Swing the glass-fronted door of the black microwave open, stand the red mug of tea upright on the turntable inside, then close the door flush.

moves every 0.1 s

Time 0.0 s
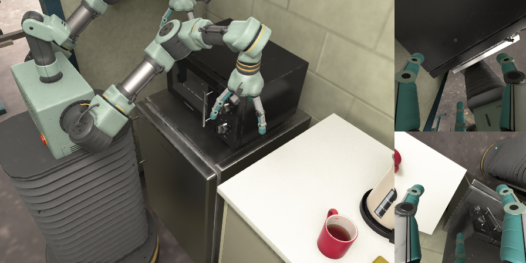C545 R535663436500600500442500581142t500418647i571541647m429541647e487630479 L491658546500600500558500419142t500582647i571459647m429459647e425622555

R498498500t500501500i499500500m501500500 L498499500t500499500i499501500m501501500
R498499496499500501500t500509500i492496500m508496500 Lt500491500i492505500m508505500
R498500491498500502500t500512500i490494500m510494500 L498498499t500488500i490506500m510506500
R498503480496501505500i493496500m507496500 L498498498500500499500t500489500i490505500m510505500
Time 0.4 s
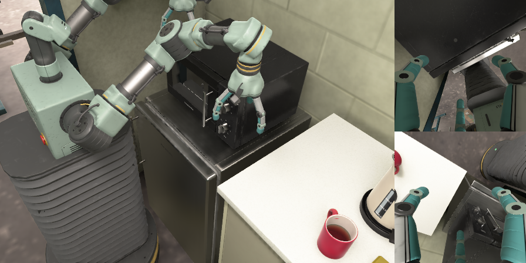C545 R535664434499600499442500581127t500428647i562536647m438536647e487630479 L491658546500600500558500419127t500572647i562464647m438464647e425622555

R497505469495501508500t500506501i491495502m509495502 L498497497501500499500t500492500i491505500m509505500
R495506455492502511500t500498500i498499500m502499500 L499497496501501498500t500494500i490505500m510505500
R492507442490502515500t500499499 L500496495502501498500t500495500i490506500m509506500
R488506433489503517500t500501499 L501495493502501498500t500495500i491506500m509506500
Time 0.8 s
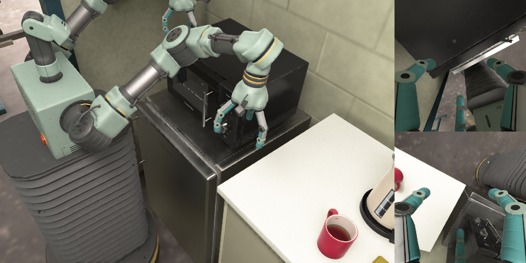C545 R534666420486599491443500582121t500430647i559534647m441534647e492630472 L492657545502600501558500418105t500563647i551471647m449471647e425622555

R485505430489503519500t500511501i487492501m513492501 L501494492502501497500t500493500i490506500m510506500
R482503429489503520500t500502501i499499500m501499500 L501493490502502497500t500492500i490506500m510505500
R478500430488504521500t500498500i503502499m497502499 L501492490502502496500t500492500i490506500m510505500
R475497432488504521500 L502492489503502496500t500492500i490506500m510506500
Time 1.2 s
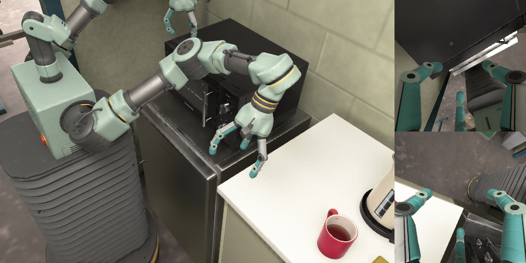C545 R528667397464591480447498585117t500432647i557533647m443533647e500632457 L493655542505600504556500417080t500554647i539478647m461477647e424621553

R472494433489505522500t500498499i504502499m496502499 L502491488503502495500t500492500i489506500m510506500
R470491435490505522500 L503491487503502495500t500492500i489506500m511506500
R467489437490506523500 L503490486503503494500t500489500i495503500m505503500
R466485441490507523500 L503490485504503494500t500488500i495503500m505503500
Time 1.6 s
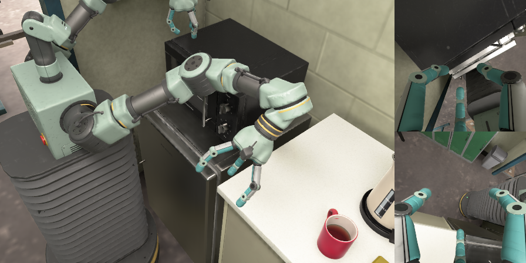C545 R518664376442577474453495588121t500431647i559534647m441534647e505635443 L495653538511599507554500416057t500542647i529484647m471483647e424619551

R464483445491507523500 L503490485504503494500t500487500m503502500
R464480449492508523500 L503490485504503494500t500497499i494503499m506503499
R463478453492508523500 L503491486503503493500t500488496i484509493m517510493
R464476456492509523500 L503491486503504493500t500495498i496502498m505503498
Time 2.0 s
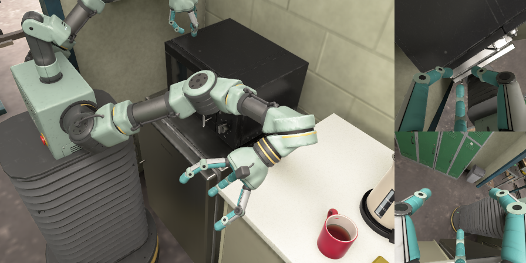C545 R507658359422557474463492593121t500431647i559534647m441534647e507639428 L497650533518598511551500414032t500530645i518490644m482489644e424617548

R464474460493509523500 L503492486503504493500t500488497i490506496m510506496
R465472464494510523500 L503492487503504493500t500502502i509495503m491495503
R465470468494510523500 L502493487503503493500
R467469472494511522500 L502493487503503493500i509495503m491495503
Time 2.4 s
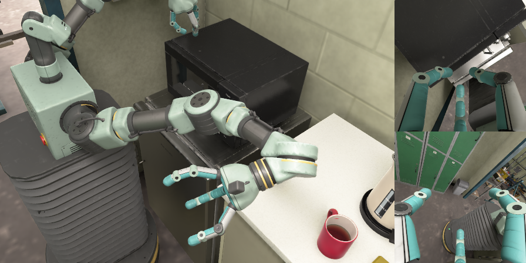C545 R496649347408533480475491596121t500431647i559534647m441534647e508644415 L499648529526596513548500412040t500529646i524486646m476486646e423616548

R468469475494511522500 L502493488503503493500
R470468479495512522500 L502493488503503493500
R472468482495512522500 L501493488503504493500
R474467484496513522500 L501494489503503493500
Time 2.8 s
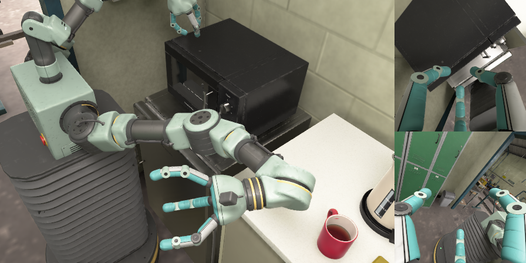C545 R488639341401512489488492599121t500431647i559534647m441534647e507649403 L500646525532593515545499411043t500530646i525485646m475485646e422615547

R476467487496513522500 L500494489503503493500
R478467490496514522500 L500494490503503493500
R481468492496514522500 L500494489503504493500
R484468494496514522500 L500494490503504493500
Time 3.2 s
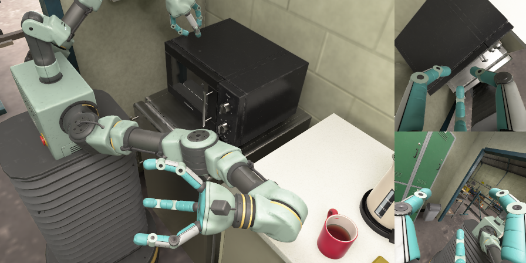C545 R481627337401485506507497600121t500431647i559534647m441534647e504655392 L501644521541590517541499409043t500530646i525485646m474485646e421614548

R487469496496514521500 L500495490503504493500
R489470498496515521500 L500495490502503493500
R492471499496515521500 L499495490502503493500
R495473500497516521500 L499496490502503493500
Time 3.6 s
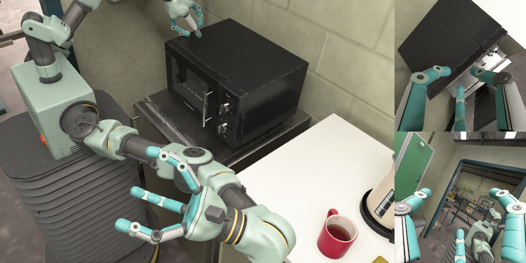C545 R479617337410464523523504597121t500431647i559534647m441534647e500660382 L502643518548586518538499407043t500530646i525485646m474485646e420614548

R498474501497515520500 L498496491502503492500
R500476502496516520500 L498496491502504492500
R503478503496516520500 L498496491502504493500
R505480503496516520500 L498496491502503493500
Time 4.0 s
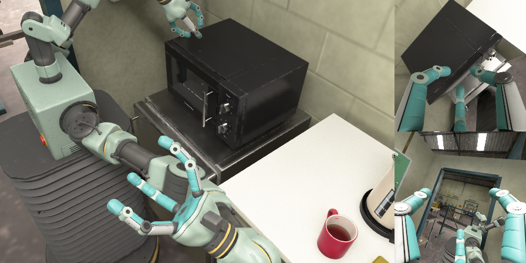C545 R480609337425447540538515591121t500431647i559534647m441534647e494663374 L502642515556581518534498406043t500530646i525485646m474485646e419613550

R508482503496516520500 L498496491503503493500
R510485502496516519500 L497495491502503493500
R513487502496517519500 L497495492502503493500
R514490502496517519500 L496496492502503493500
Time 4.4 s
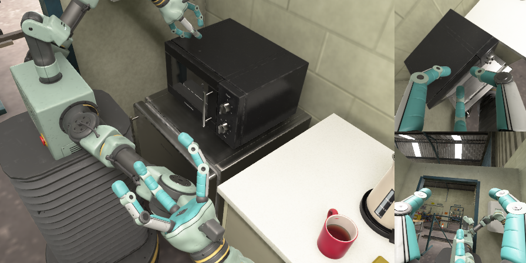C545 R485604338446435554549528583121t500431647i559534647m441534647e488666367 L502640512562576518531498405043t500530646i525485646m474485646e418613551

R517492502496517520500 L496497492502503492500
R519495502496516520500 L496497492502503492500
R521497501496516520500 L496496492502504492500
R523500500495516519500 L496496492502504493500
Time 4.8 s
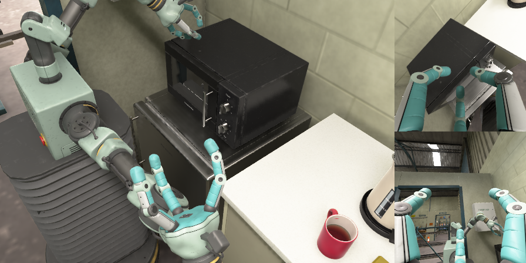C545 R493603339472429564555543572121t500431647i559534647m441534647e483669362 L502640509569570518527498404043t500530646i525485646m474485646e417613552

R523502499495516519500 L495496492502503493500
R525505498495516519500 L494497492502503493500
R526508497495516519500 L494497492502503493500
R528511497495516520500 L494497493502503492500
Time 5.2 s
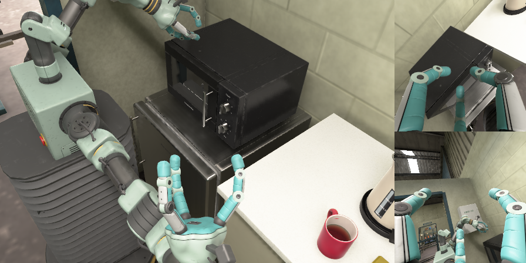C545 R502605338499429571556558559121t500431647i559534647m441534647e477671357 L501639507575564517523498403043t500530646i525485646m474485646e416613554

R530514496495516520500 L494496493502503492500
R531517495495516520500 L493496494502503492500
R531519495494516520500 L493496493502503493500
R532522494494516520500 L492497493501503493500e501503503
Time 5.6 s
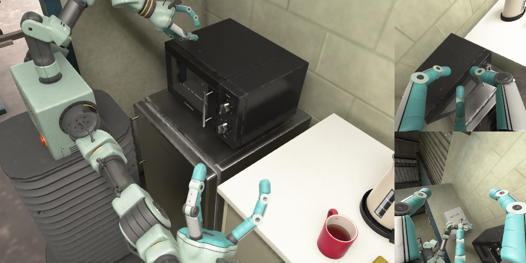C545 R514611336526437573550573546121t500431647i559534647m441534647e473673354 L499638505581557516520499402043t500530646i525485646m474485646e414612555

R533524495494515520500 L492497493501503493500
R534527494494515520500 L491497494501503492500
R535529495494515520500e494509496 L492497494502503492500e500501503
R536531496493515521500e495510497 L491497494502503492500e498499502
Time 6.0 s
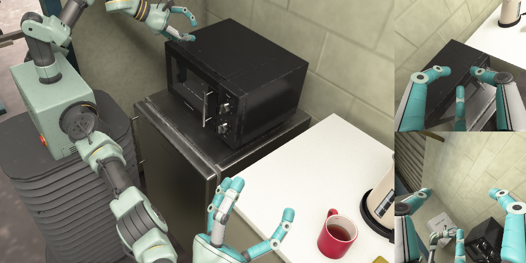C545 R526620334550450570539586533121t500431647i559534647m441534647e471674353 L497637502586550514517498401043t500530646i525485646m474485646e414613556

R538533497493514521500e498512497 L491497494502503493500
R542536499492514522500 L491497495502503493500
R544536502492514521500 L491497495501502494500
R548535507491514520500 L491498496501502494500
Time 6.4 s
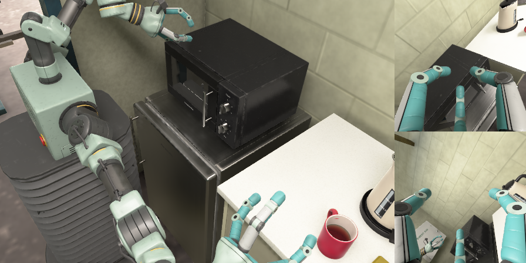C545 R540632333570470564522595521121t500431647i559534647m441534647e471678352 L495636500589543512514499401043t500530646i525485646m474485646e413612557

R551534512491513520500 L492498496501502494500
R555530521490512518500 L492498496501502495500
R557525529490510517500 L493498497501502495500
R556516539490508513500 L493498498501501496500
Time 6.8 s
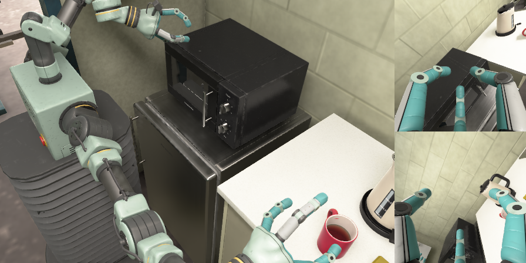C545 R559642339582491556504600509121t500431647i559534647m441534647e471682353 L493636499592538510512499401043t500530646i525485646m474485646e412612558

R553507547491506510500 L494498498501501497500
R546499550492504506500 L494498499501501497500
R537493548493503503500 L495498499
R526491540
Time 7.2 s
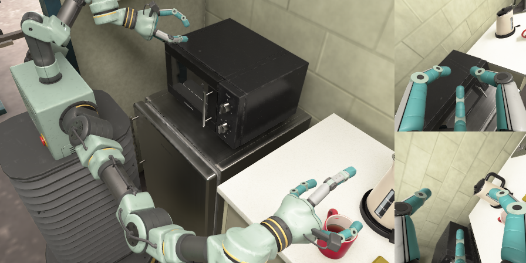C545 R574643354585502553497600500121t500431647i559534647m441534647e474681355 L492636499593535510510500401043t500530646i525485646m474485646e411612558

R516492530497500500500 L496499499500500499500
R508494518
R502496509
R499497503500500500500
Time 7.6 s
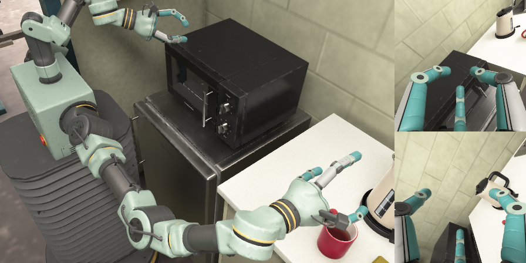C545 R578642360585503553497600498121t500431647i559534647m441534647e476679356 L492636498593534510511500401043t500530646i525485646m474485646e411611558

hold
hold
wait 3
R497497500 L498498501
R496496500 L497497501
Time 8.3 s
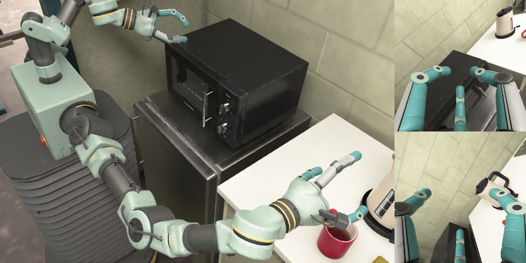C545 R577642360585503553497600498121t500431647i559534647m441534647e476679356 L492636498593534510511500401043t500530646i525485646m474485646e411611558

hold
hold
L497498500
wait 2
L498499500
R498501501e503503502 L498502500
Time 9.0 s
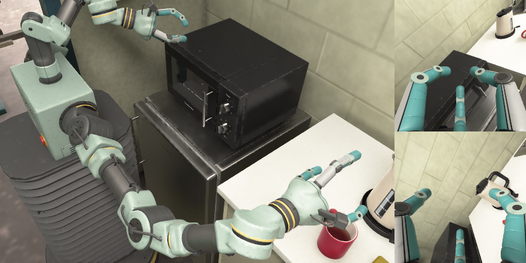C545 R577641360585503553497600498121t500431647i559534647m441534647e476679356 L491635498593534510511500401043t500530646i525485646m474485646e410611558

R498505501e503507502 L498506500
R498511501e503513502 L498512501
R498516500e503518502 L498517500e503518500
R498522500e502523501 L498523501e504522500
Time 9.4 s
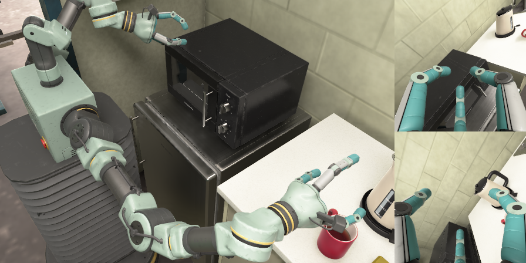C545 R577645360585503553497600498121t500431647i559534647m441534647e476683356 L491639498593534510511500401043t500530646i525485646m474485646e410615558

R498527500e500527500 L498528500e505526500
R498532501e498530499 L499532500e504529500
R498531501e499530499 L498531500e503530499
R498528501e500529500 L498529500e502529499
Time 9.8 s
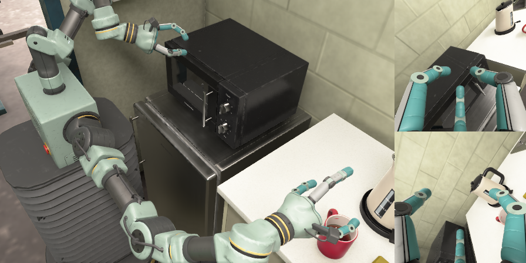C545 R577655360585503553497600498121t500431647i559534647m441534647e476693355 L491649498593534510511500401043t500530646i525485646m474485646e411623558

R498526501e501527501 L498527501e502529499
R498525501e501527501 L498526501e502529499
R498526501e501527501 L498527501e502529499
R498525501e501526501 L498526500e502529499
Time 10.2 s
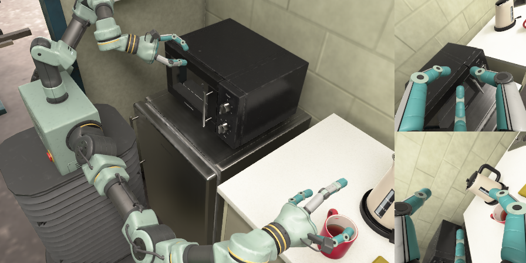C545 R577664360585503553497600498121t500431647i559534647m441534647e476702355 L491658498593534510511500401043t500530646i525485646m474485646e411632558

R498526500e501527501 L498527500e502529499
R498525500e501527501 L498526500e502529499
R498525500e502526501 L499526500e501529499
R498526501e502527501 L499527500e501529499
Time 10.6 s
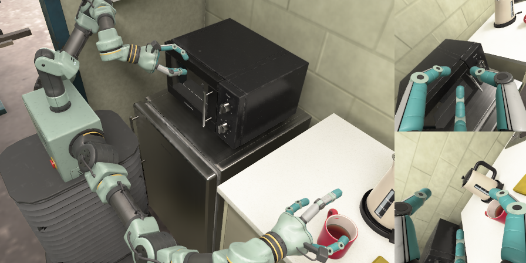C545 R577673360585503553497600498121t500431647i559534647m441534647e476711355 L491667498593534510511500401043t500530646i525485646m474485646e411641558

R498527501e501528501 L499528500e501530499
R498529501e501530501 L498529500e502531499
R498529500e501530500 L498529500e502531499
R498529500e501529501 L498529500e502531500
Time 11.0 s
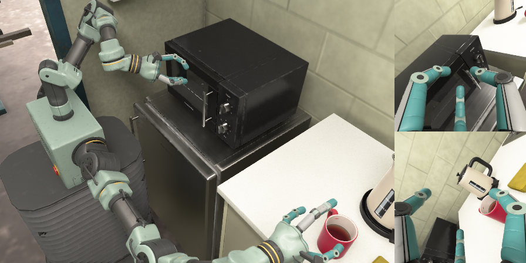C545 R577682360585503553497600498121t500431647i559534647m441534647e476720355 L491676498593534510511500401043t500530646i525485646m474485646e411651558

R498528500e501528500 L498528501e502530500
R498527501e501528500 L498528501e502529500
R498524501e501526501 L498525501e501528499
R498524501e501526501 L498526500e501528499
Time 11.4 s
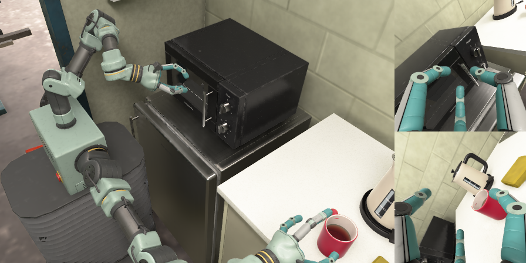C545 R577692360585503553497600498121t500431647i559534647m441534647e476729355 L491685498593534510511500401043t500530646i525485646m474485646e411660558

R498525500e501526501 L499526500e501529499
R498528500e501528501 L499528500e502530499
R498528500e501528501 L499528500e502530499
R499527501e501528501 L498527500e502530499
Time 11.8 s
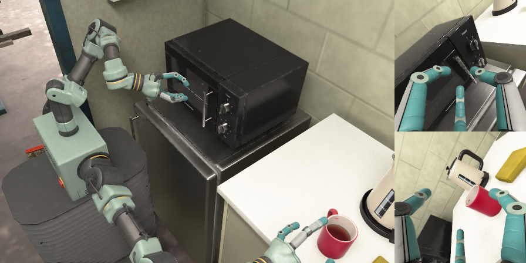C545 R577701360585503553497600498121t500431647i559534647m441534647e476738355 L491694498593534510511500401043t500530646i525485646m474485646e411669558

R498523501e502525502 L498524500e500529499
R498518501e504522503 L498519500e499526499
R498513500e504516502 L499513501e499520499
L499507501
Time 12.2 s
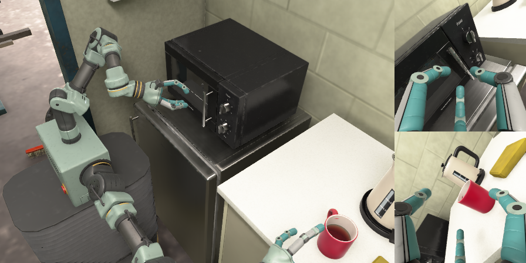C545 R577707360585503553497600498121t500431647i559534647m441534647e476746356 L491701498593535510511500401043t500530646i525485646m474485646e411678558

hold
hold
L498500500
hold
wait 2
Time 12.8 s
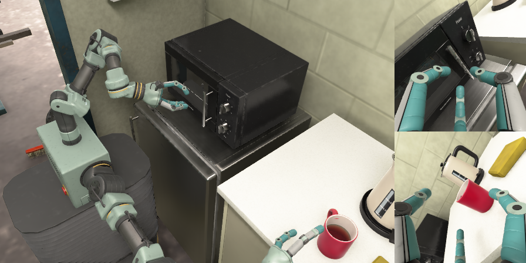C545 R577709360585503553497600498121t500431647i559534647m441534647e476747356 L491703498593534510511500401043t500530646i525485646m474485646e410679558

Le505504501
Le514513504
Le524523507
R499499501 Le531531507
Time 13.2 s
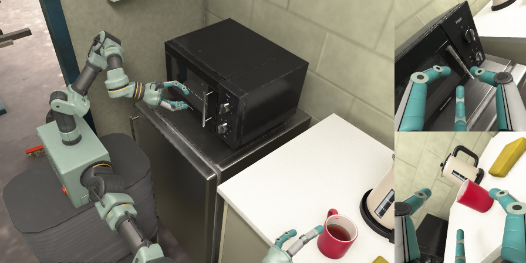C545 R577709360585503553497600498121t500431647i559534647m441534647e476747356 L491703498593534510510500401043t500530646i526485646m474485646e413681559

Le533534506
Le533535503
Le531534501
Le525528499
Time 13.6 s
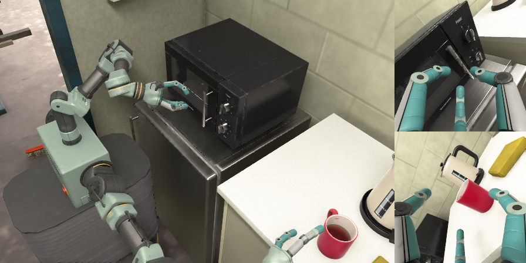C545 R577709360585503553497600498121t500431647i559534647m441534647e476747356 L491703498593535510510500401043t500530646i526485646m474485646e423692561

hold
hold
hold
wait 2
R503500502 L503501502500501499500
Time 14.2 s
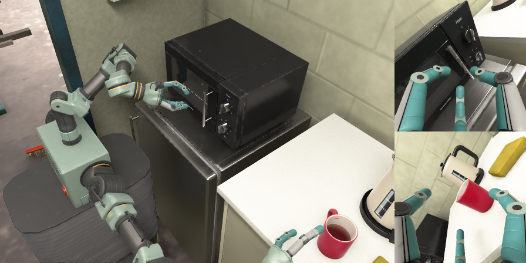C545 R577709360585503553497600498121t500431647i559534647m441534647e476747356 L491703498593534510511500401043t500530646i526485646m474485646e427696561

R508503504 L508503505500503499500e502509506
R519507509 L517506509500507499500e503518515
R528510515 L524508511500511500500e503525522
R535510520 L532511510500514500500e503529524
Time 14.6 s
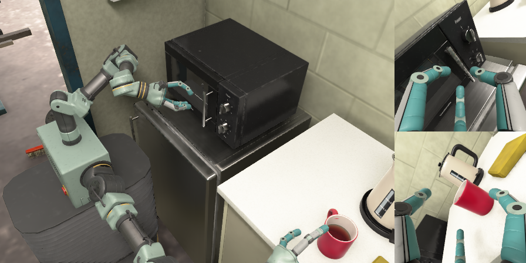C545 R581711361585503553497600498121t500431647i559534647m441534647e478745357 L495704500594534506507500400043t500530646i526485646m474485646e427700565

R538509522 L537513508500515500500e504528520
R536506521 L537513503500511500500e507524511
R532503518500501500500 L533511501e511520502
R524500515 L525509498e510513496
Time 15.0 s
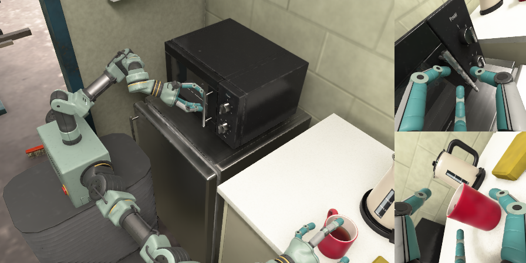C545 R594714369585503553497600498121t500431647i559534647m441534647e484739362 L508709502594534492492500400043t500530646i526485646m474485646e429708569

R517499511t500507500i497498500m503498500 L518506498500501499500t500496500i497502500m503502500e507507495
R510498508t500515500i490494500m510494500 L511503499t500495500i496502500m504502500e504503496
R505498505t500513500m510494500 L506501500m504502500
R501497503t500507500i490494500m510494500 Lt500495500i496502500m504502500
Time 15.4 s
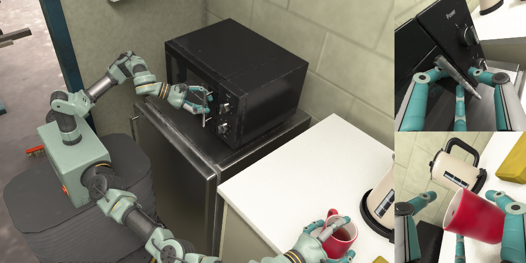C545 R599714371585503553497600498100t500444647i551530647m449529647e488736366 L513711501594534491491500400036t500526646i522487646m478487646e430709568

Rt500502500i491495500m509495500 Lt500495500i496502500m504502500
Rt500502500i496498500m500501500 Lt500495500i496502500m504502500
R498498501t500505500i501501500m499501500 L499499500t500495500i496502500m504502500
Rt500498500i495498500m505498500 Lt500495500i496502500m504502500
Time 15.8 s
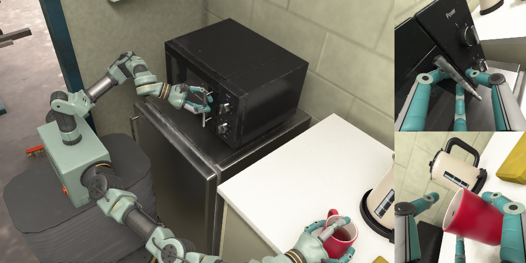C545 R600714372585504553497600498093t500447647i547527647m451528647e488736366 L514711501594534492491500400026t500520646i519489646m481489646e430710568

Rt500506500i483491498m518490498 Lt500495500i496502500m504503500
Rt500517498i469483494m531482494 Lt500495500i496503500m504503500
Rt500526495i461478488m539478488 Lt500495500i496503500m504503500
Rt500516497i465482490m536482490 Lt500495500i496503500m504502500
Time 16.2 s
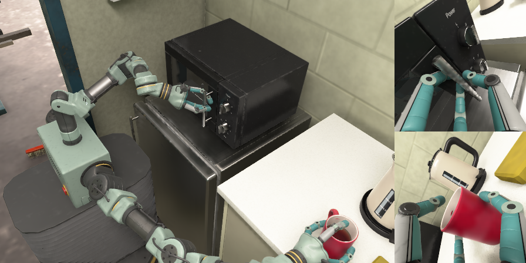C545 R600715372585504552496600498075t500464645i545519646m454520646e488736366 L514711501594534492491500400013t500513646i514492647m487492647e431710568

Rt500487502i497503500m504502500 Li496502500m504502500
Ri496510501 Lt500499500i499500500m501500500
Ri495510500m505505500 Lt500494497i492504496m508504496
Ri493504500m508503500 Lt500499500i498501500m502501500
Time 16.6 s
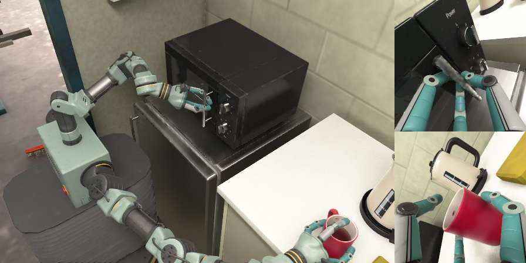C545 R600714372585503553497600498087t500452647i547525647m453524646e488736366 L514711501594534491491500400005t500509646i509494646m491494646e430710568

Rt500499500i492502500m509503500 Lt500497499i496503498m504503498
Ri491501500m510501500 Lt500492496i492505495m508505495
Ri490500500m511500500 Lt500495497i495503497m505503497
Ri489499499m512500500 L497499499500501500500t500496498i497501498m503502498
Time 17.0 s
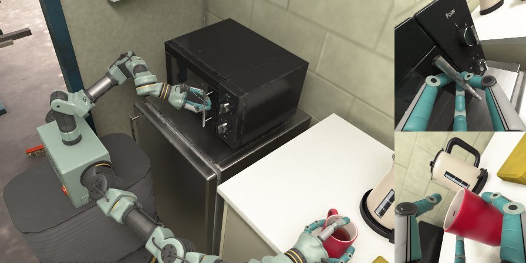C545 R600714372585503553497600498088t500452647i547527647m453526647e488736366 L514711501594534492491500400000t500508646i506497644m494496645e431710568

Rm513500500 L493498498500503500500
Ri488499499m514499499 L487498494500507499500i496502498m504502498
Ri487498499 L480498491499510498500t500495498i495503498m505503498
Ri486498499m515499499 L470499486499515497500t500494497i494504497m506505496
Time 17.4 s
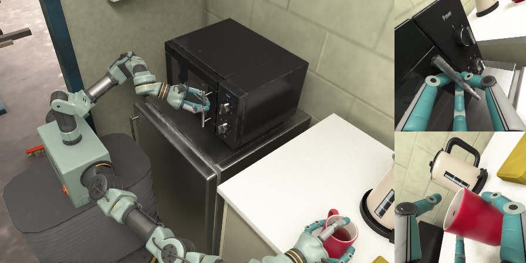C545 R600714372585503553497600498087t500452647i547526646m454526647e488736366 L512711500593533487486500401000t500508646i507496645m494494645e430711570

Ri485498499m516499499 L461498483499519497500t500494497
R497497500i484498499 L456499483499521497500m506506496
R498496500i483498499m517498499 L454498484499523497500
R498492501i482498498m518498498 L452499486498523496500i494502497m505504497
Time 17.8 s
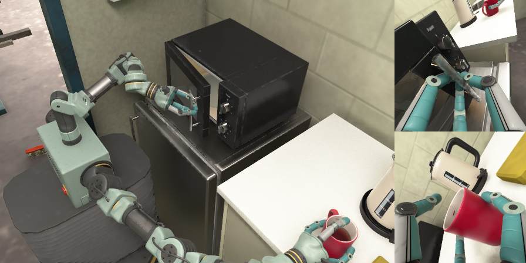C545 R600714372585503553497600498087t500452647i547526647m454526647e489736367 L501711494590530470468500405000t500508646i506497645m494495645e427716577

R498487501i481497498 L451499488498523496500i495502497
R498481501i480496498m519497498 L450499491498523496500t500495498i496502498m504504498
R497476502i479495498m520495498 L450499493498523497500
R496475503i479493498m521493498 L453499495498521497500t500496498
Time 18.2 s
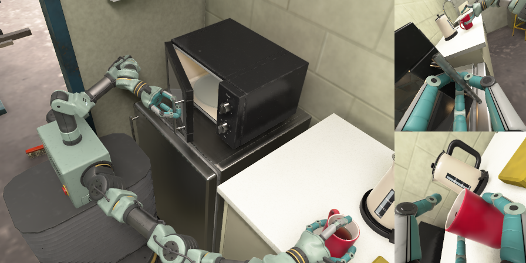C545 R600711371585504553497600498089t500452647i546529646m454530646e490733369 L484711489579525445443501418000t500508646i507497645m494495645e423724585

R496477502i478492498m522491498 L458499497498518498500t500496498i497501498m503503498
R497482501i477491497m522490497 L468499499498514498500t500497499i498501500m502502499
R498487501m523489497 L477499499499510499500i498500500m501502499
R498491501i476490497m524489497 L486499500t500498499i499500500
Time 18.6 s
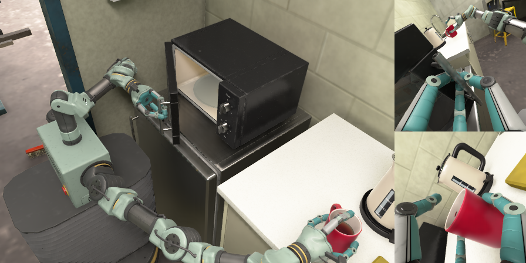C545 R600705372585504553497600498089t500452647i546528646m453529647e491728371 L472711488569522431430500429000t500508646i507496646m494495646e420731589

Ri475489497m525488497 Lt500498499m500501499
Ri475489496m526488496 Lm500501500
Ri474489496
Rm527489495 Lt500500499i500499500m500501500
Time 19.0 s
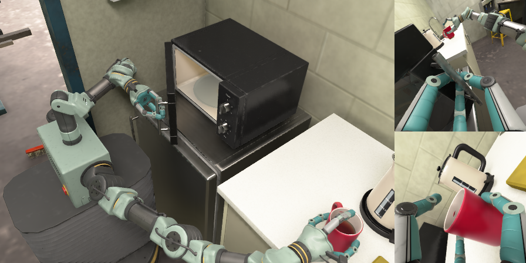C545 R600705372585504553497600498087t500452647i546526647m454526647e492727372 L471711488568523430428500431001t500508646i507496646m493495646e419731590

Ri473490495m528489495
Ri472490495m529489495
Ri471490495m529489494 Li499501499m501501499
Rm530489494 Lt500497499i497502498m503502498
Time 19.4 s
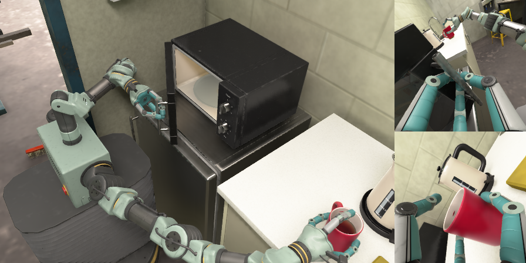C545 R600705372585504553497600498086t500452647i546525647m454525647e492727372 L471711488568523430428500431002t500509646i508495646m493495646e419731590

Ri470490494
Ri469490494m531490494
Ri468490494m532490493 Lt500497499
Ri468490493
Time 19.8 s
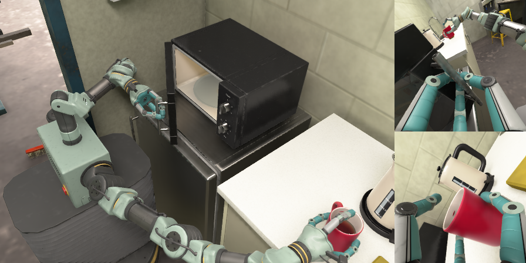C545 R600705372585504553497600498086t500452647i546525647m454525647e492727372 L471711488568523430428500431000t500508646i507496645m493496645e419731590

Ri467490493m533490493
hold
Ri466490493m534490492
Ri465490492m535490492 Le507510497
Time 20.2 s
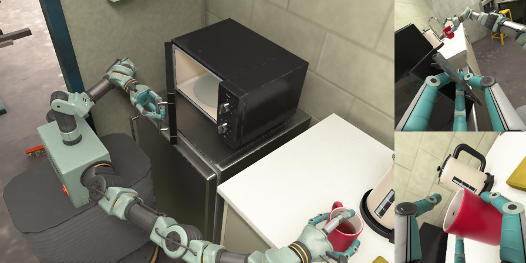C545 R600705372585504553497600498086t500452647i546525647m454525647e492727372 L471711488568523430428500431000t500508646i507496645m493496645e419731590

Rm536490492 Le515519491
Ri464490492m536490491 Le522528486
Ri463490491m537489491 Le524530483
Le524530481
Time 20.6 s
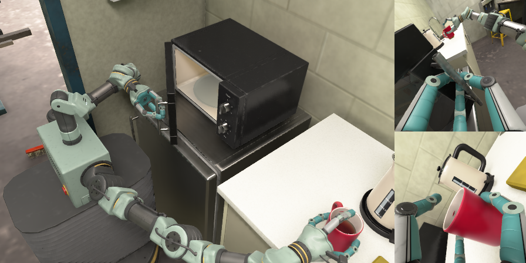C545 R600705372585504553497600498086t500452647i546525647m454525647e492727372 L471711488568523430428500431000t500508646i507496645m493496645e424737586

Ri462489491m538489490 Le519523483
Ri462489490m539490490
Ri461489490
Rm540489490
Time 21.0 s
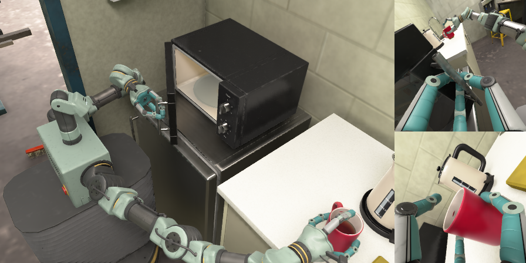C545 R600705372585504553497600498086t500452647i546525647m454525646e492727372 L471711488568523430428500431000t500508646i507496645m493496645e429743582

Ri460489489m540489489
Ri459489489m541489489
Lm502502499
R496496502i458489489m542489489 L497498501500501500500
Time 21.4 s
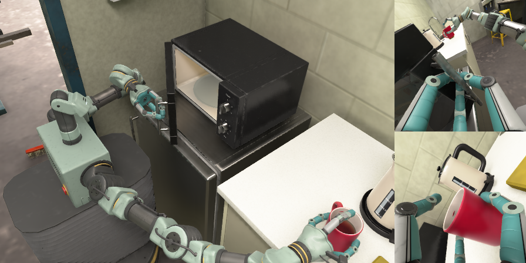C545 R600705372585504553497600498086t500452647i546525647m454525647e492727372 L471711488568523430428500431000t500508646i507496645m493496646e429743582

R493496504500499500500i458489488m542489488 L494498501500502499500
R489496506500498500500i457489488m543489488 L488498501499505499500i498501499
R483496510500496500500 L478499502499509499500
R476495515500494500500m544489488 L467499503498513498500
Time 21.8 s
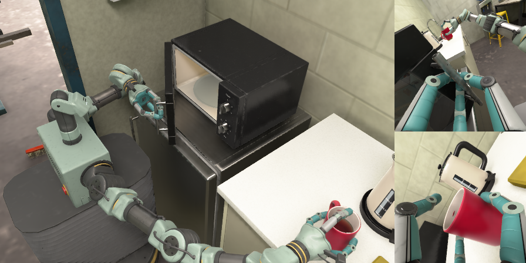C545 R598705373584504554496600498086t500452647i546525647m454525647e490729369 L468711488565522427425500434000t500508646i507496645m493496646e428745583

R468494521500491499500i456489488 L456499506497518498500t500498499
R461493527500488499500m544490488 L449499509496521498500e491532507
R454493533500486499500i456490488 L444499513496523498500m502501499e490536507
R449493538500484500500 L442499516496524498500
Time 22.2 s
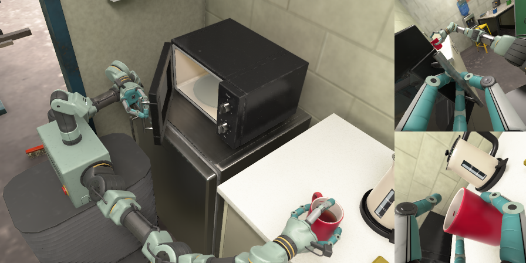C545 R588704381578504563497600498086t500452647i546525647m454525647e485737363 L453711490549518415413500450000t500508646i507496645m493496646e425753586

R446494542500482500500 L442499520496525498500
R445494545500481500500 L442499523496525498500
R445496547500480500500i455491488 L443499527495525498500
R446496548500480500500 L443499531495525499500
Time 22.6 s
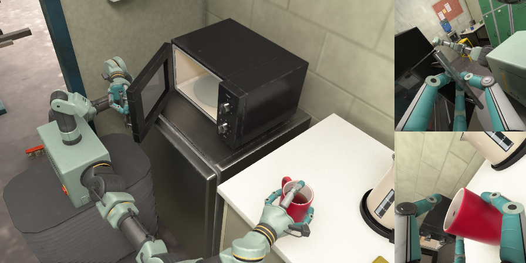C545 R573703393566504575498600497086t500452647i546525647m454525647e479745358 L437711495528514405404500472000t500508646i507496645m493495646e421763588

R447497549500480500500m544490488 L444499535495525499500e492532497
R448497549500480500500e495513497 L445500540495525500500e493530495
R449498550500480500500 L448500543495525500500t500499499
R449499550500480500500 L452500546495524500500
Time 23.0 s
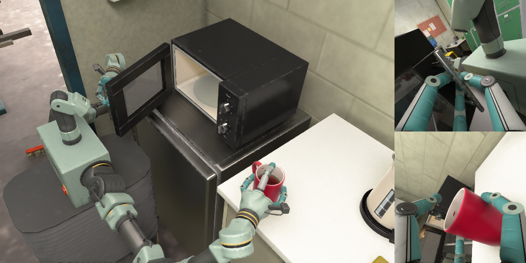C545 R554703411546504589498600496086t500452647i546526647m454526647e477749356 L417711508499507400400500501000t500508646i507496645m493495646e418773587

R449500551500479500500i455490487 L458499544496522500500t500502501i501500501m499500501
R449501551500479500500m545490487 L465499539496519500500
R450501551501479500500 L475499529497514500500
R450502550501480500500m545491487 L484499520498509500500
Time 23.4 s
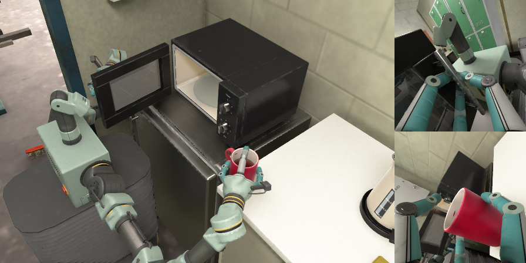C545 R538704427525504597499600496086t500452647i546526647m454526647e476751356 L405711521478502402402501522003t500510647i508495646m492495647e416778586

R451502551501480500500 L491499511499505500500
R450502551500480500500i455491487e506497505
R451502552500481500500
R451503552500481500500
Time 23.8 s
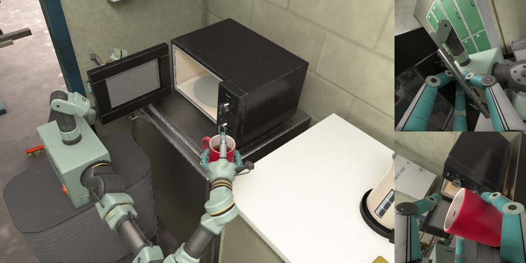C545 R522705444504504600500600496087t500452647i546526647m454526647e477751356 L403711524474502403403501526003t500510647i508495646m492495647e416779586

R452503553500482500500
R453504555500483500500
R455504556500484500500 Lt500499499
R456504557500485500500
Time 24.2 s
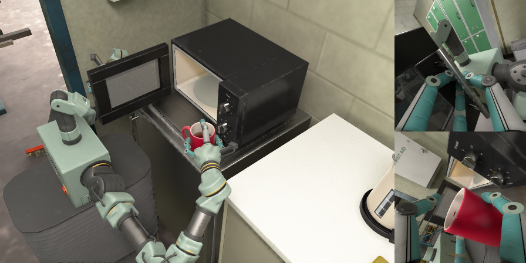C545 R507707461485504599500600496087t500452647i546526647m454526647e480746359 L403711524474502404404501526003t500510647i508495646m492495647e416779586

R458504558500487500500
R460503559500489500500
R462503561500491500500e523465525 Lt500499500
R465503563
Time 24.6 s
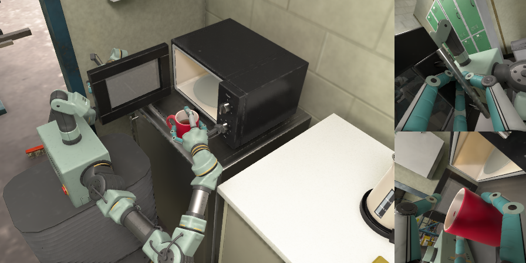C545 R494709480471504596501600496087t500452647i546526647m454526647e487737365 L403711524474502404403501526003t500510646i508495646m492495647e416779586

R469503565
R473502566
R479502567501503500500
R484501565501506500500
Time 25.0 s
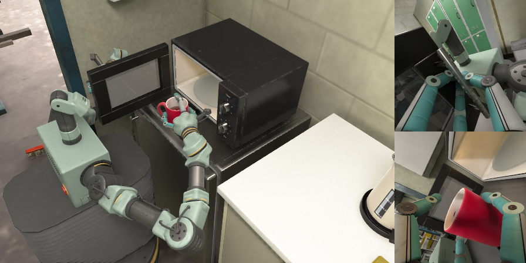C545 R485710498469504595501600496087t500452647i546526647m454526647e495724377 L403711524474502404403501526003t500509647i508495646m492495647e416779586

R491501560501509500500
R496500553500511500500
R501498543500511499500
R503497534500511499500
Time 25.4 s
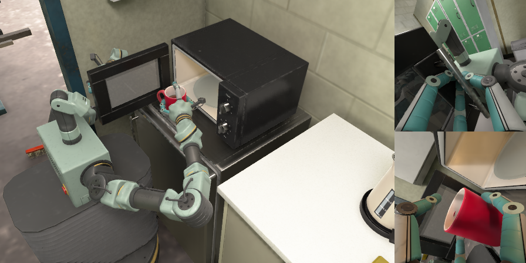C545 R483712519479504598500600496087t500452647i546526647m454526647e500712392 L403711524474502403403501526003t500509647i508495646m492495647e416779586

R504497523501509499500
R503497514501506500500
hold
hold
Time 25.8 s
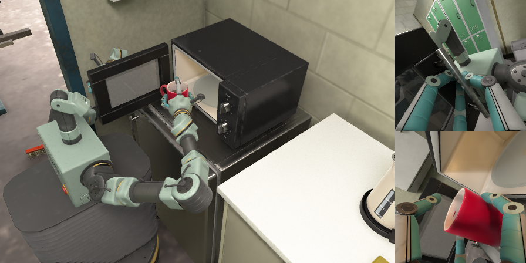C545 R485711525486504599500600496087t500452647i546526647m454526647e499705397 L403711524474502403403501526003t500509647i508495646m492495647e416779586

R499498500
hold
hold
hold
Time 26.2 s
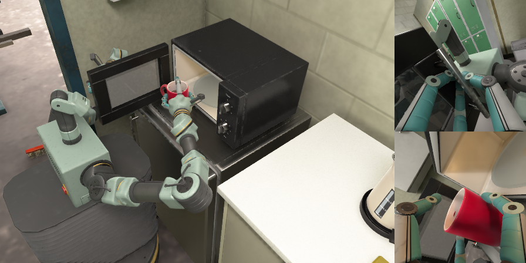C545 R485712526487504599500600496087t500452647i546526647m454526647e499705397 L403711524474502403403501526003t500509647i508496646m492495647e416779586

Ri454491487
L499499499
hold
R499497500
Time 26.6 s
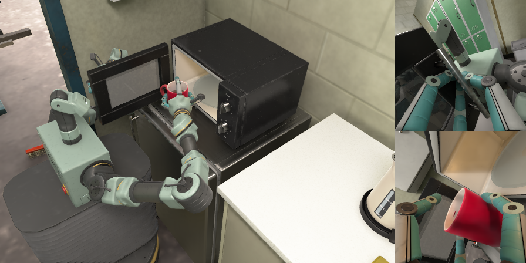C545 R485712526487504599500600496087t500452647i546526647m454526647e499705397 L403711524474502403403501526003t500509647i508495646m492495647e416779586

hold
hold
hold
R499498502500501500500
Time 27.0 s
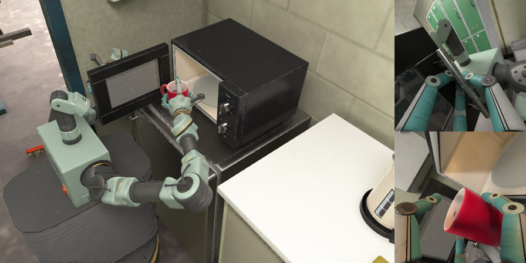C545 R485711526487504599500600496087t500452647i546526647m454526647e499705397 L403711523474502403403501526003t500509647i508495646m492495647e416779586

R500498505500503500500
R503498510500505500500
R506498515500508500500 Lt500500501
R510498519500511500500e497480523 Lt500500501
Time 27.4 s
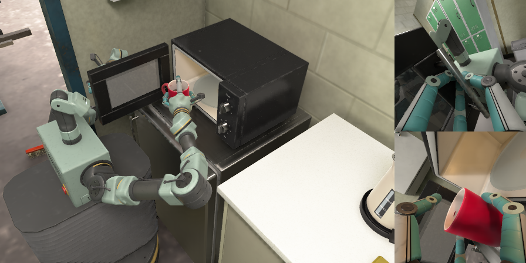C545 R486712528491504600500600496087t500452647i546527647m454526647e499702400 L403711523474502403403501526003t500509647i508496646m492495647e416779586

R515499523500514500500e495476528 Lt500500499
R520500525500517499500 Lt500500499
R525500526500519499500
R530499525500522499500
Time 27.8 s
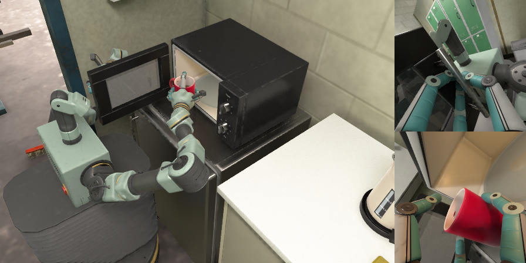C545 R493712536508504600500600496087t500452647i546527647m454526647e497694409 L403711524474502404403501526003t500510647i508495646m492495647e416779586

R533498524500523500500i455491487
R536497523500524500500e491479542
R539497522501524500500e498489542
R542497522501524500500i455490487e502496543
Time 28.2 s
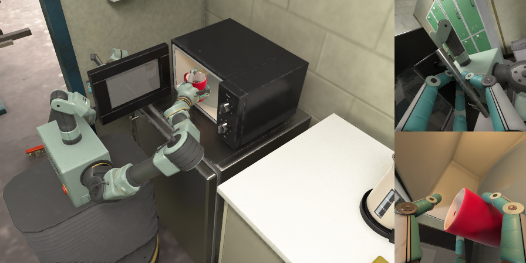C545 R505712544532504595498600496087t500452647i546527647m454526647e493686422 L403711524474502404404501526003t500510647i508495646m492495647e416779586

R544498522500524500500e501497545 L499499499
R544497523500523499500e502502545
R544498523500521499500e502505545
R540499524500516499500e503508541
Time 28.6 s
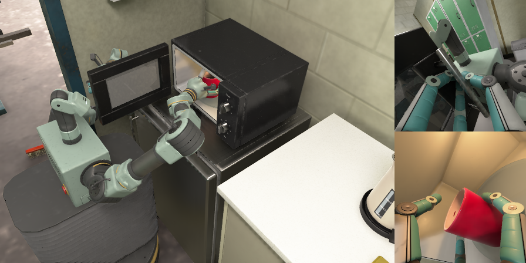C545 R518712550553504585498600497087t500452647i546527647m454526647e494686436 L403711524474502404404501526003t500510647i508495646m492495647e416779586

R535500523500512500500
R526502520500507500500
R519504515501505500500e508514522
R511505509e511517514
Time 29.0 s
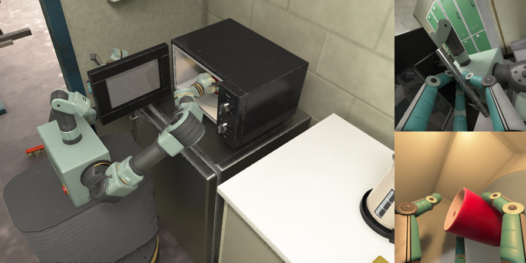C545 R530714558564504577497600497087t500452647i546527647m454526647e495688446 L403711524474501404404501526003t500510647i508495646m492495647e416779586

R507505505e512517508
Re508512504
Rt500494500i459493490m540493490
R499496499t500485500i466498495m534498495
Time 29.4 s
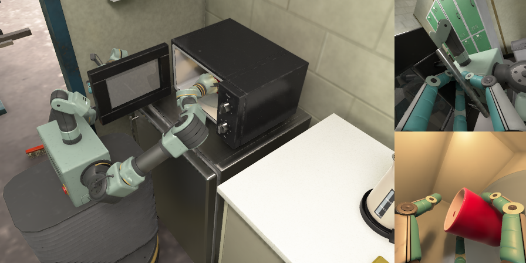C545 R532715559565503576498600498088t500450647i546527647m454526647e497692447 L403711524474502404403501526003t500510647i508495646m492495647e416779586

R499493499t500482500i474503500m526503500
Rt500484500i477505501m523505501
Rt500489500i480503501m520504501
Ri482503500m518503500
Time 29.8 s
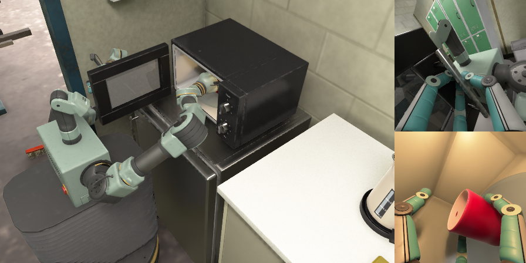C545 R532714559565503576498600498108t500430647i546534649m454534649e497691447 L403711524474502404403501526003t500510647i508495646m492495647e416779586

Ri484504500m515504500
Ri489502500m513505500
Rt500501500i492501500m509502500
Ri494501500m506502500
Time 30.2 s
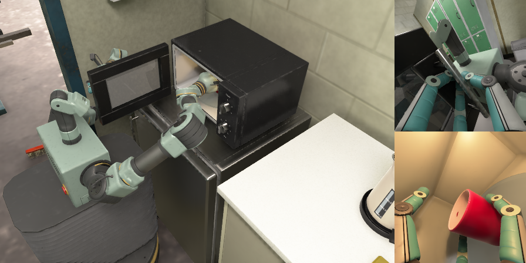C545 R532713559565503576498600498111t500427647i547536650m453536650e497691447 L403711524474502404403501526003t500510647i508495646m492495647e416779586

Ri497502499m503502499
Ri500502499m500503499
Ri502502499m497503499
Ri504502499m495502499
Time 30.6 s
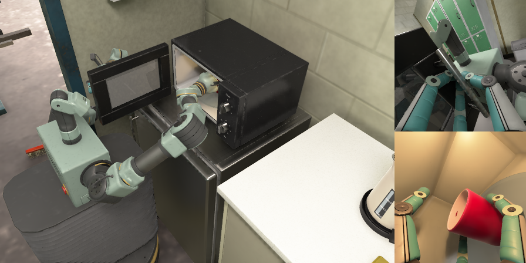C545 R532714559565503576498600497114t500428647i549537649m452538649e497691447 L403711524474501403403501526003t500510647i508495646m492495647e416779586

Ri506502499m492501499
R499498499i510499498m489498498
Ri510498498m490498498
Ri508498499
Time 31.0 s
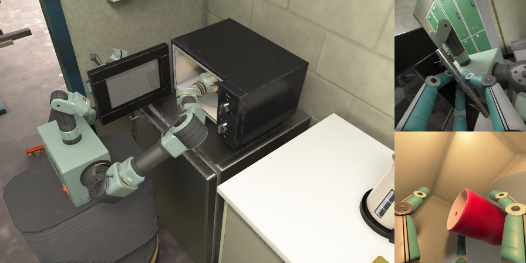C545 R532714559565504576498600497124t500428647i558537647m441537647e497691447 L403711524474502403403501526003t500510647i508495646m492495647e416779586

hold
R498498499
R496498495
R491498490
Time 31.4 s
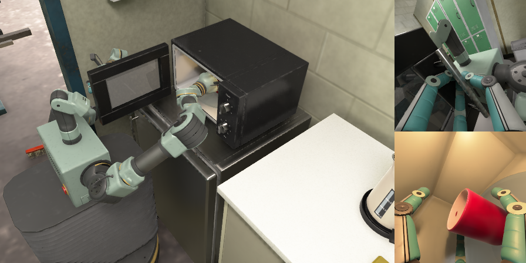C545 R532714559565504576498600497128t500428647i562536647m438536646e497691447 L403711524474502404403501526003t500510647i508495646m492495647e416779586

R482498481
R473499473500498500500
R462499471500492500500
R454499472500485500500
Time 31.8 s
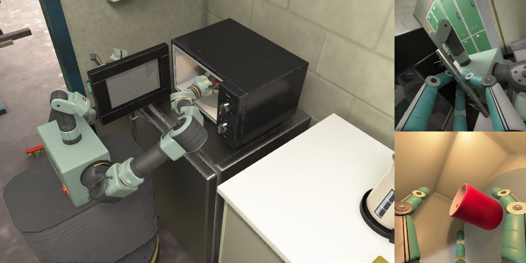C545 R527714554564504577498600497128t500428647i562536647m438536646e496690440 L403711524474501404403501526003t500510647i508496646m492495647e416779586

R449498475500479500500
R448499476500475500500
R450498475500474500500
R452498472500474500500
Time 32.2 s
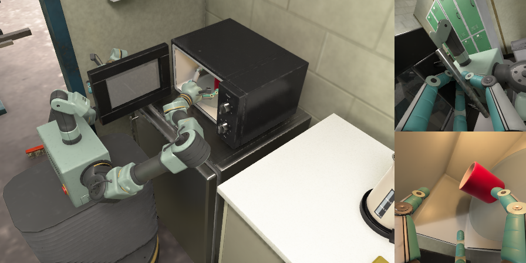C545 R509714545543503590498600497128t500428647i562536647m438536646e499692426 L403711524474501403403501526003t500510647i508495646m492495647e416779586

R455498468500474500500
R457498464500474500500 L500499498
R462498460500474500500 L502499495501498500500
R466497455500474500500 L506499490501496500500
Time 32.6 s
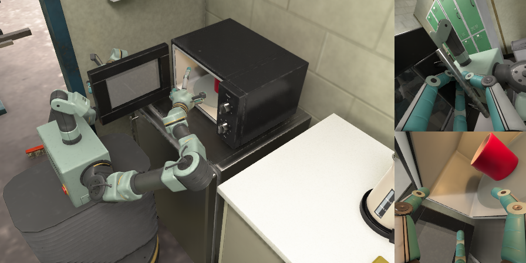C545 R494714535516504599499600497128t500428647i562536647m438536646e500699409 L403711523474502403403501526003t500510647i508495646m492495647e416779586

R472497448500474500500 L513499480502492500500
R478496440500474500500 L522499470503488500500
R486496434500475500500 L532499460504482499500t500499500
R494495429500477500500 L541498454505478499500
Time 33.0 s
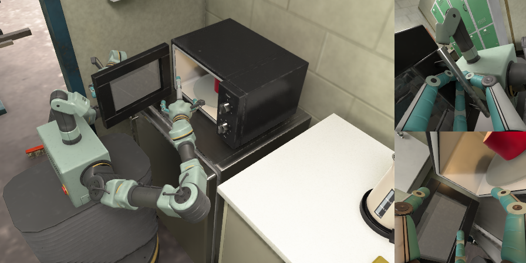C545 R486713517488503599500600497128t500428647i562536647m438536646e497710388 L409711515485505401401500515003t500510647i508496646m492495647e417776586

R502494428500479500500e480544445 L547498454505476499500
R509494427500482500500e482551452 L551498457505475500500
R518494429499486500500e486554462 L553499461505475500500
R526494431499491500500 L555499465505474501500t500498499
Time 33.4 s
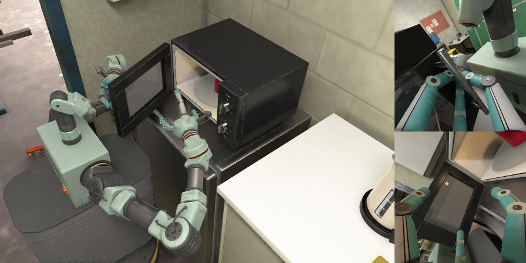C545 R486711497469503595501600498128t500428647i562536647m438536646e491725372 L424711502508510401400500492003t500510647i508496646m492495647e419768588

R533493435 L556498470505474501500
R537492439499499500500 L557498474504474501500e511466497
R538491448499502500500 L557498479504474501500e513467494
R536491458499504500500 L558498483504474502500
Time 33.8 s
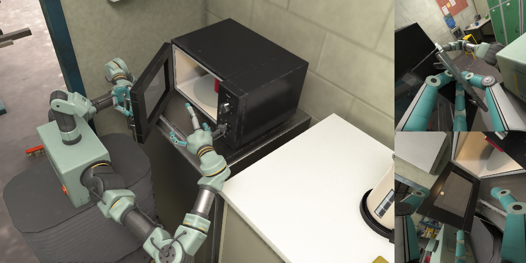C545 R498709474465503594501600497128t500428647i562536647m438536646e486737364 L445711492538516409407501462003t500509647i508496646m492495647e423757587

R529493471500505500500 L558498487504474502500
R520494482500504500500 L559498490503474502500
R511496491500503500500 L558498494503474502500
R504497496 L558498498503474503500
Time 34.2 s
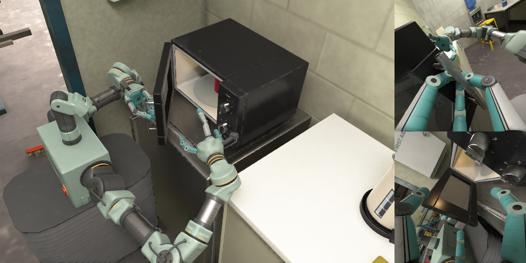C545 R506708466469504595501600497128t500428647i562536647m438536646e485739363 L465711488561521423421501438003t500509647i508496646m492495647e427746584

L556498502503474503500
L556498504503474503500
L554498508502473503500e512469481
L554497511502473504500e513471479
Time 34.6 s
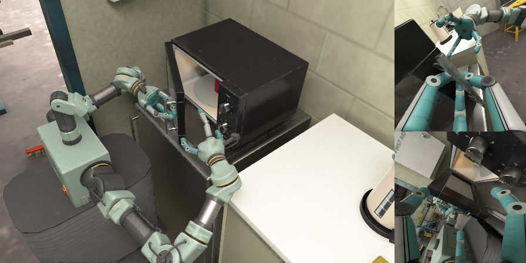C545 R507707465470504595501600496128t500428647i562536647m438536646e485739363 L483711489579525444441501419002t500509647i508496646m492495647e430735579

L552498513502474504500e511470479
L551498516502474504500
L548498518501474504500e504463481
L545498520501475504500e500460482
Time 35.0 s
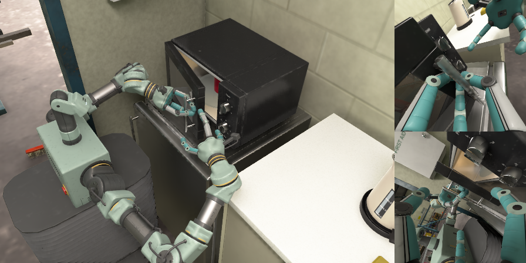C545 R507707466470504595501600496128t500428647i562536647m438536646e485739363 L501711494590530468467500406002t500509646i508496646m492495647e433725573

L539498519500478503500e497459483
L532498518500482502500e496464485
L525498515500487501500e496474490
L520498514e498486494
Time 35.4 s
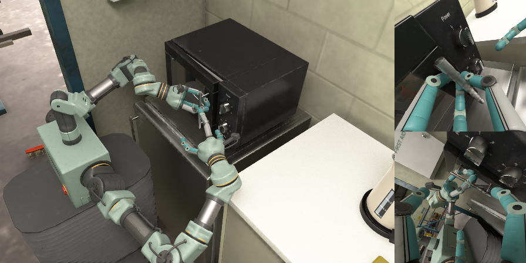C545 R507707466470504595501600496128t500428647i562536647m438536646e485739363 L513711500594533489488500401002t500509646i508496646m492495647e432713569

L516498512e501497497
L514499511i501498501
Lt500499500i502497502
Lt500499500
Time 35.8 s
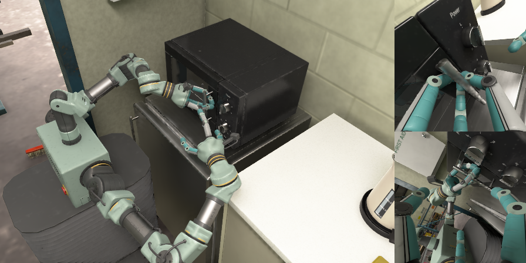C545 R507707465470504595501600497128t500428647i562536647m438536646e485739363 L517711503594533491490500400000t500510647i505499645m491496647e432712568

L505500505i504495503
Li505494504m501498500
Lt500498499i506493504m501497500
Li507492505
Lt500497499i507491505
Li508490505m502496500
R501500502 Lt500497498i509489505
R502500502 Li510488505m502496500
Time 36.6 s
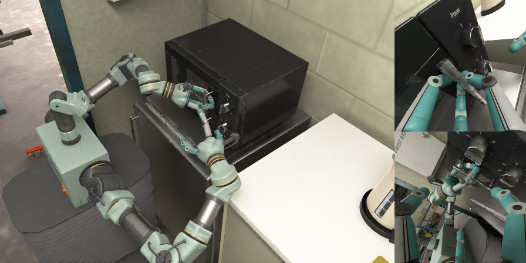C545 R507707465470504595501600497128t500428647i562536647m438536646e485739363 L517710503594533491490500400001t500510647i505499644m491497646e432712568

Li511487506m502495500
Li511486507
Li512486507
Li512485507m502495501
Lt500499500i513485507
R499499500 L503500504t500507500i520481506m496492500
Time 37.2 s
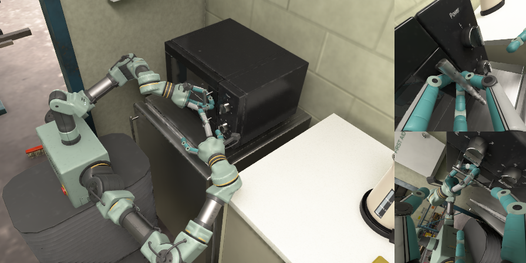C545 R507708466470504595501600497128t500428647i562536647m438536646e485739363 L517711502594533491490500400001t500510647i505498645m492496646e432712568

R498498496 L495500499t500515500i530475505m487487500
R496497490 L489500495t500517500i538470503m479483500e496490498
R493496481 L488498496t500514500i539470502m479485500
R490494473 Li534472500m490497500
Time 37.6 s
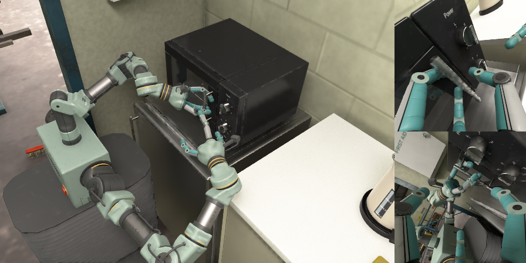C545 R507707462470504595501600496128t500428647i562536647m438536646e484740362 L514712500594533491490500400046t500529646i525485645m472479646e431710568

R489493467 Lt500503500i528477499m499504500
R489493467 L499496503t500507500i531478497m497502500
R491494473 L497495504t500513500i534477496m492497500
R494496482 L491493505i533478497
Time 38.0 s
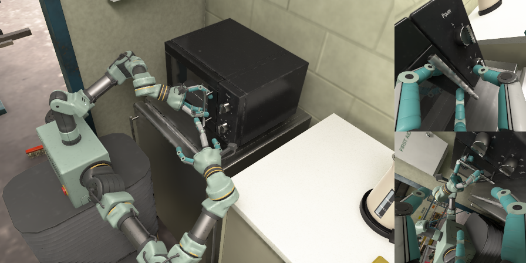C545 R504705452470503595501600497128t500428647i562536647m438536646e481746359 L512712500594533491490500400065t500539647i537477643m467480646e430709568

R496497491 L481488506
L471485506i527482498
L459481505i522486499
L449481504i511491500
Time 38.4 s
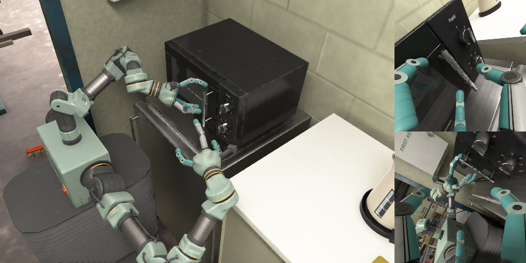C545 R503705451470504595501600496128t500428647i562536647m438536646e480747359 L503708502594533492491500400091t500543646i563460643m464478646e426705571

L442479502500500501500i493505503
L441480502i478516504
L447482502i477517503
L456485502i483512501
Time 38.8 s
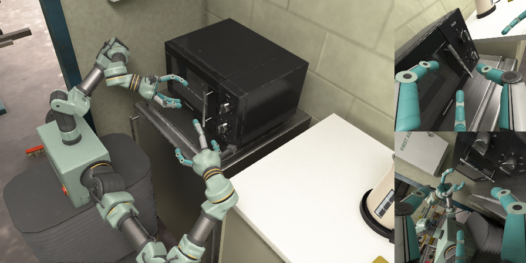C545 R503705450470504595501600496128t500428647i562536647m438536646e480747359 L486701502594533491491500400074t500543646i543475647m464478646e417697574

L468489502
L478492501
hold
L494497500
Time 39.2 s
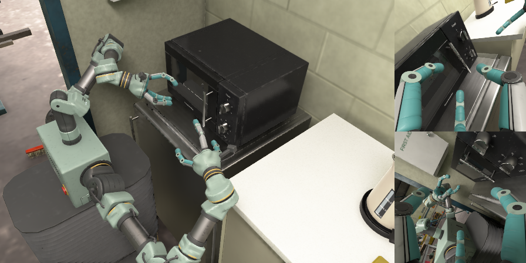C545 R503705450470504595501600496128t500428647i562536647m438536646e480747359 L479699503594534492491500400070t500543646i538478647m464478646e412693575

hold
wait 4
R498498500
R497498499
hold
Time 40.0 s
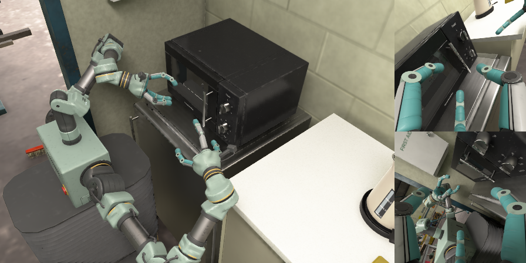C545 R503705450470504595501600496128t500428647i562536647m438536646e480747359 L479699502594534492491500400070t500543646i538478647m464478646e412693575

hold
hold
hold
hold
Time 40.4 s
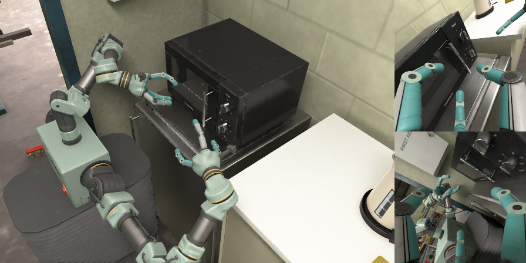C545 R503705450470504595501600496128t500428647i562536647m438536646e480747358 L479699502594534492491500400070t500543646i538478647m464478646e412693575

hold
hold
hold
hold
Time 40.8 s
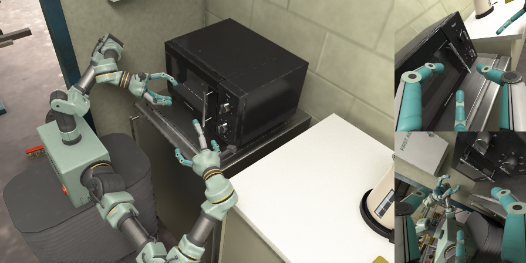C545 R503705450470504595501600496128t500428647i562536647m438536646e480747358 L479699502594534492491500400070t500543646i538478647m464478646e412693575

done
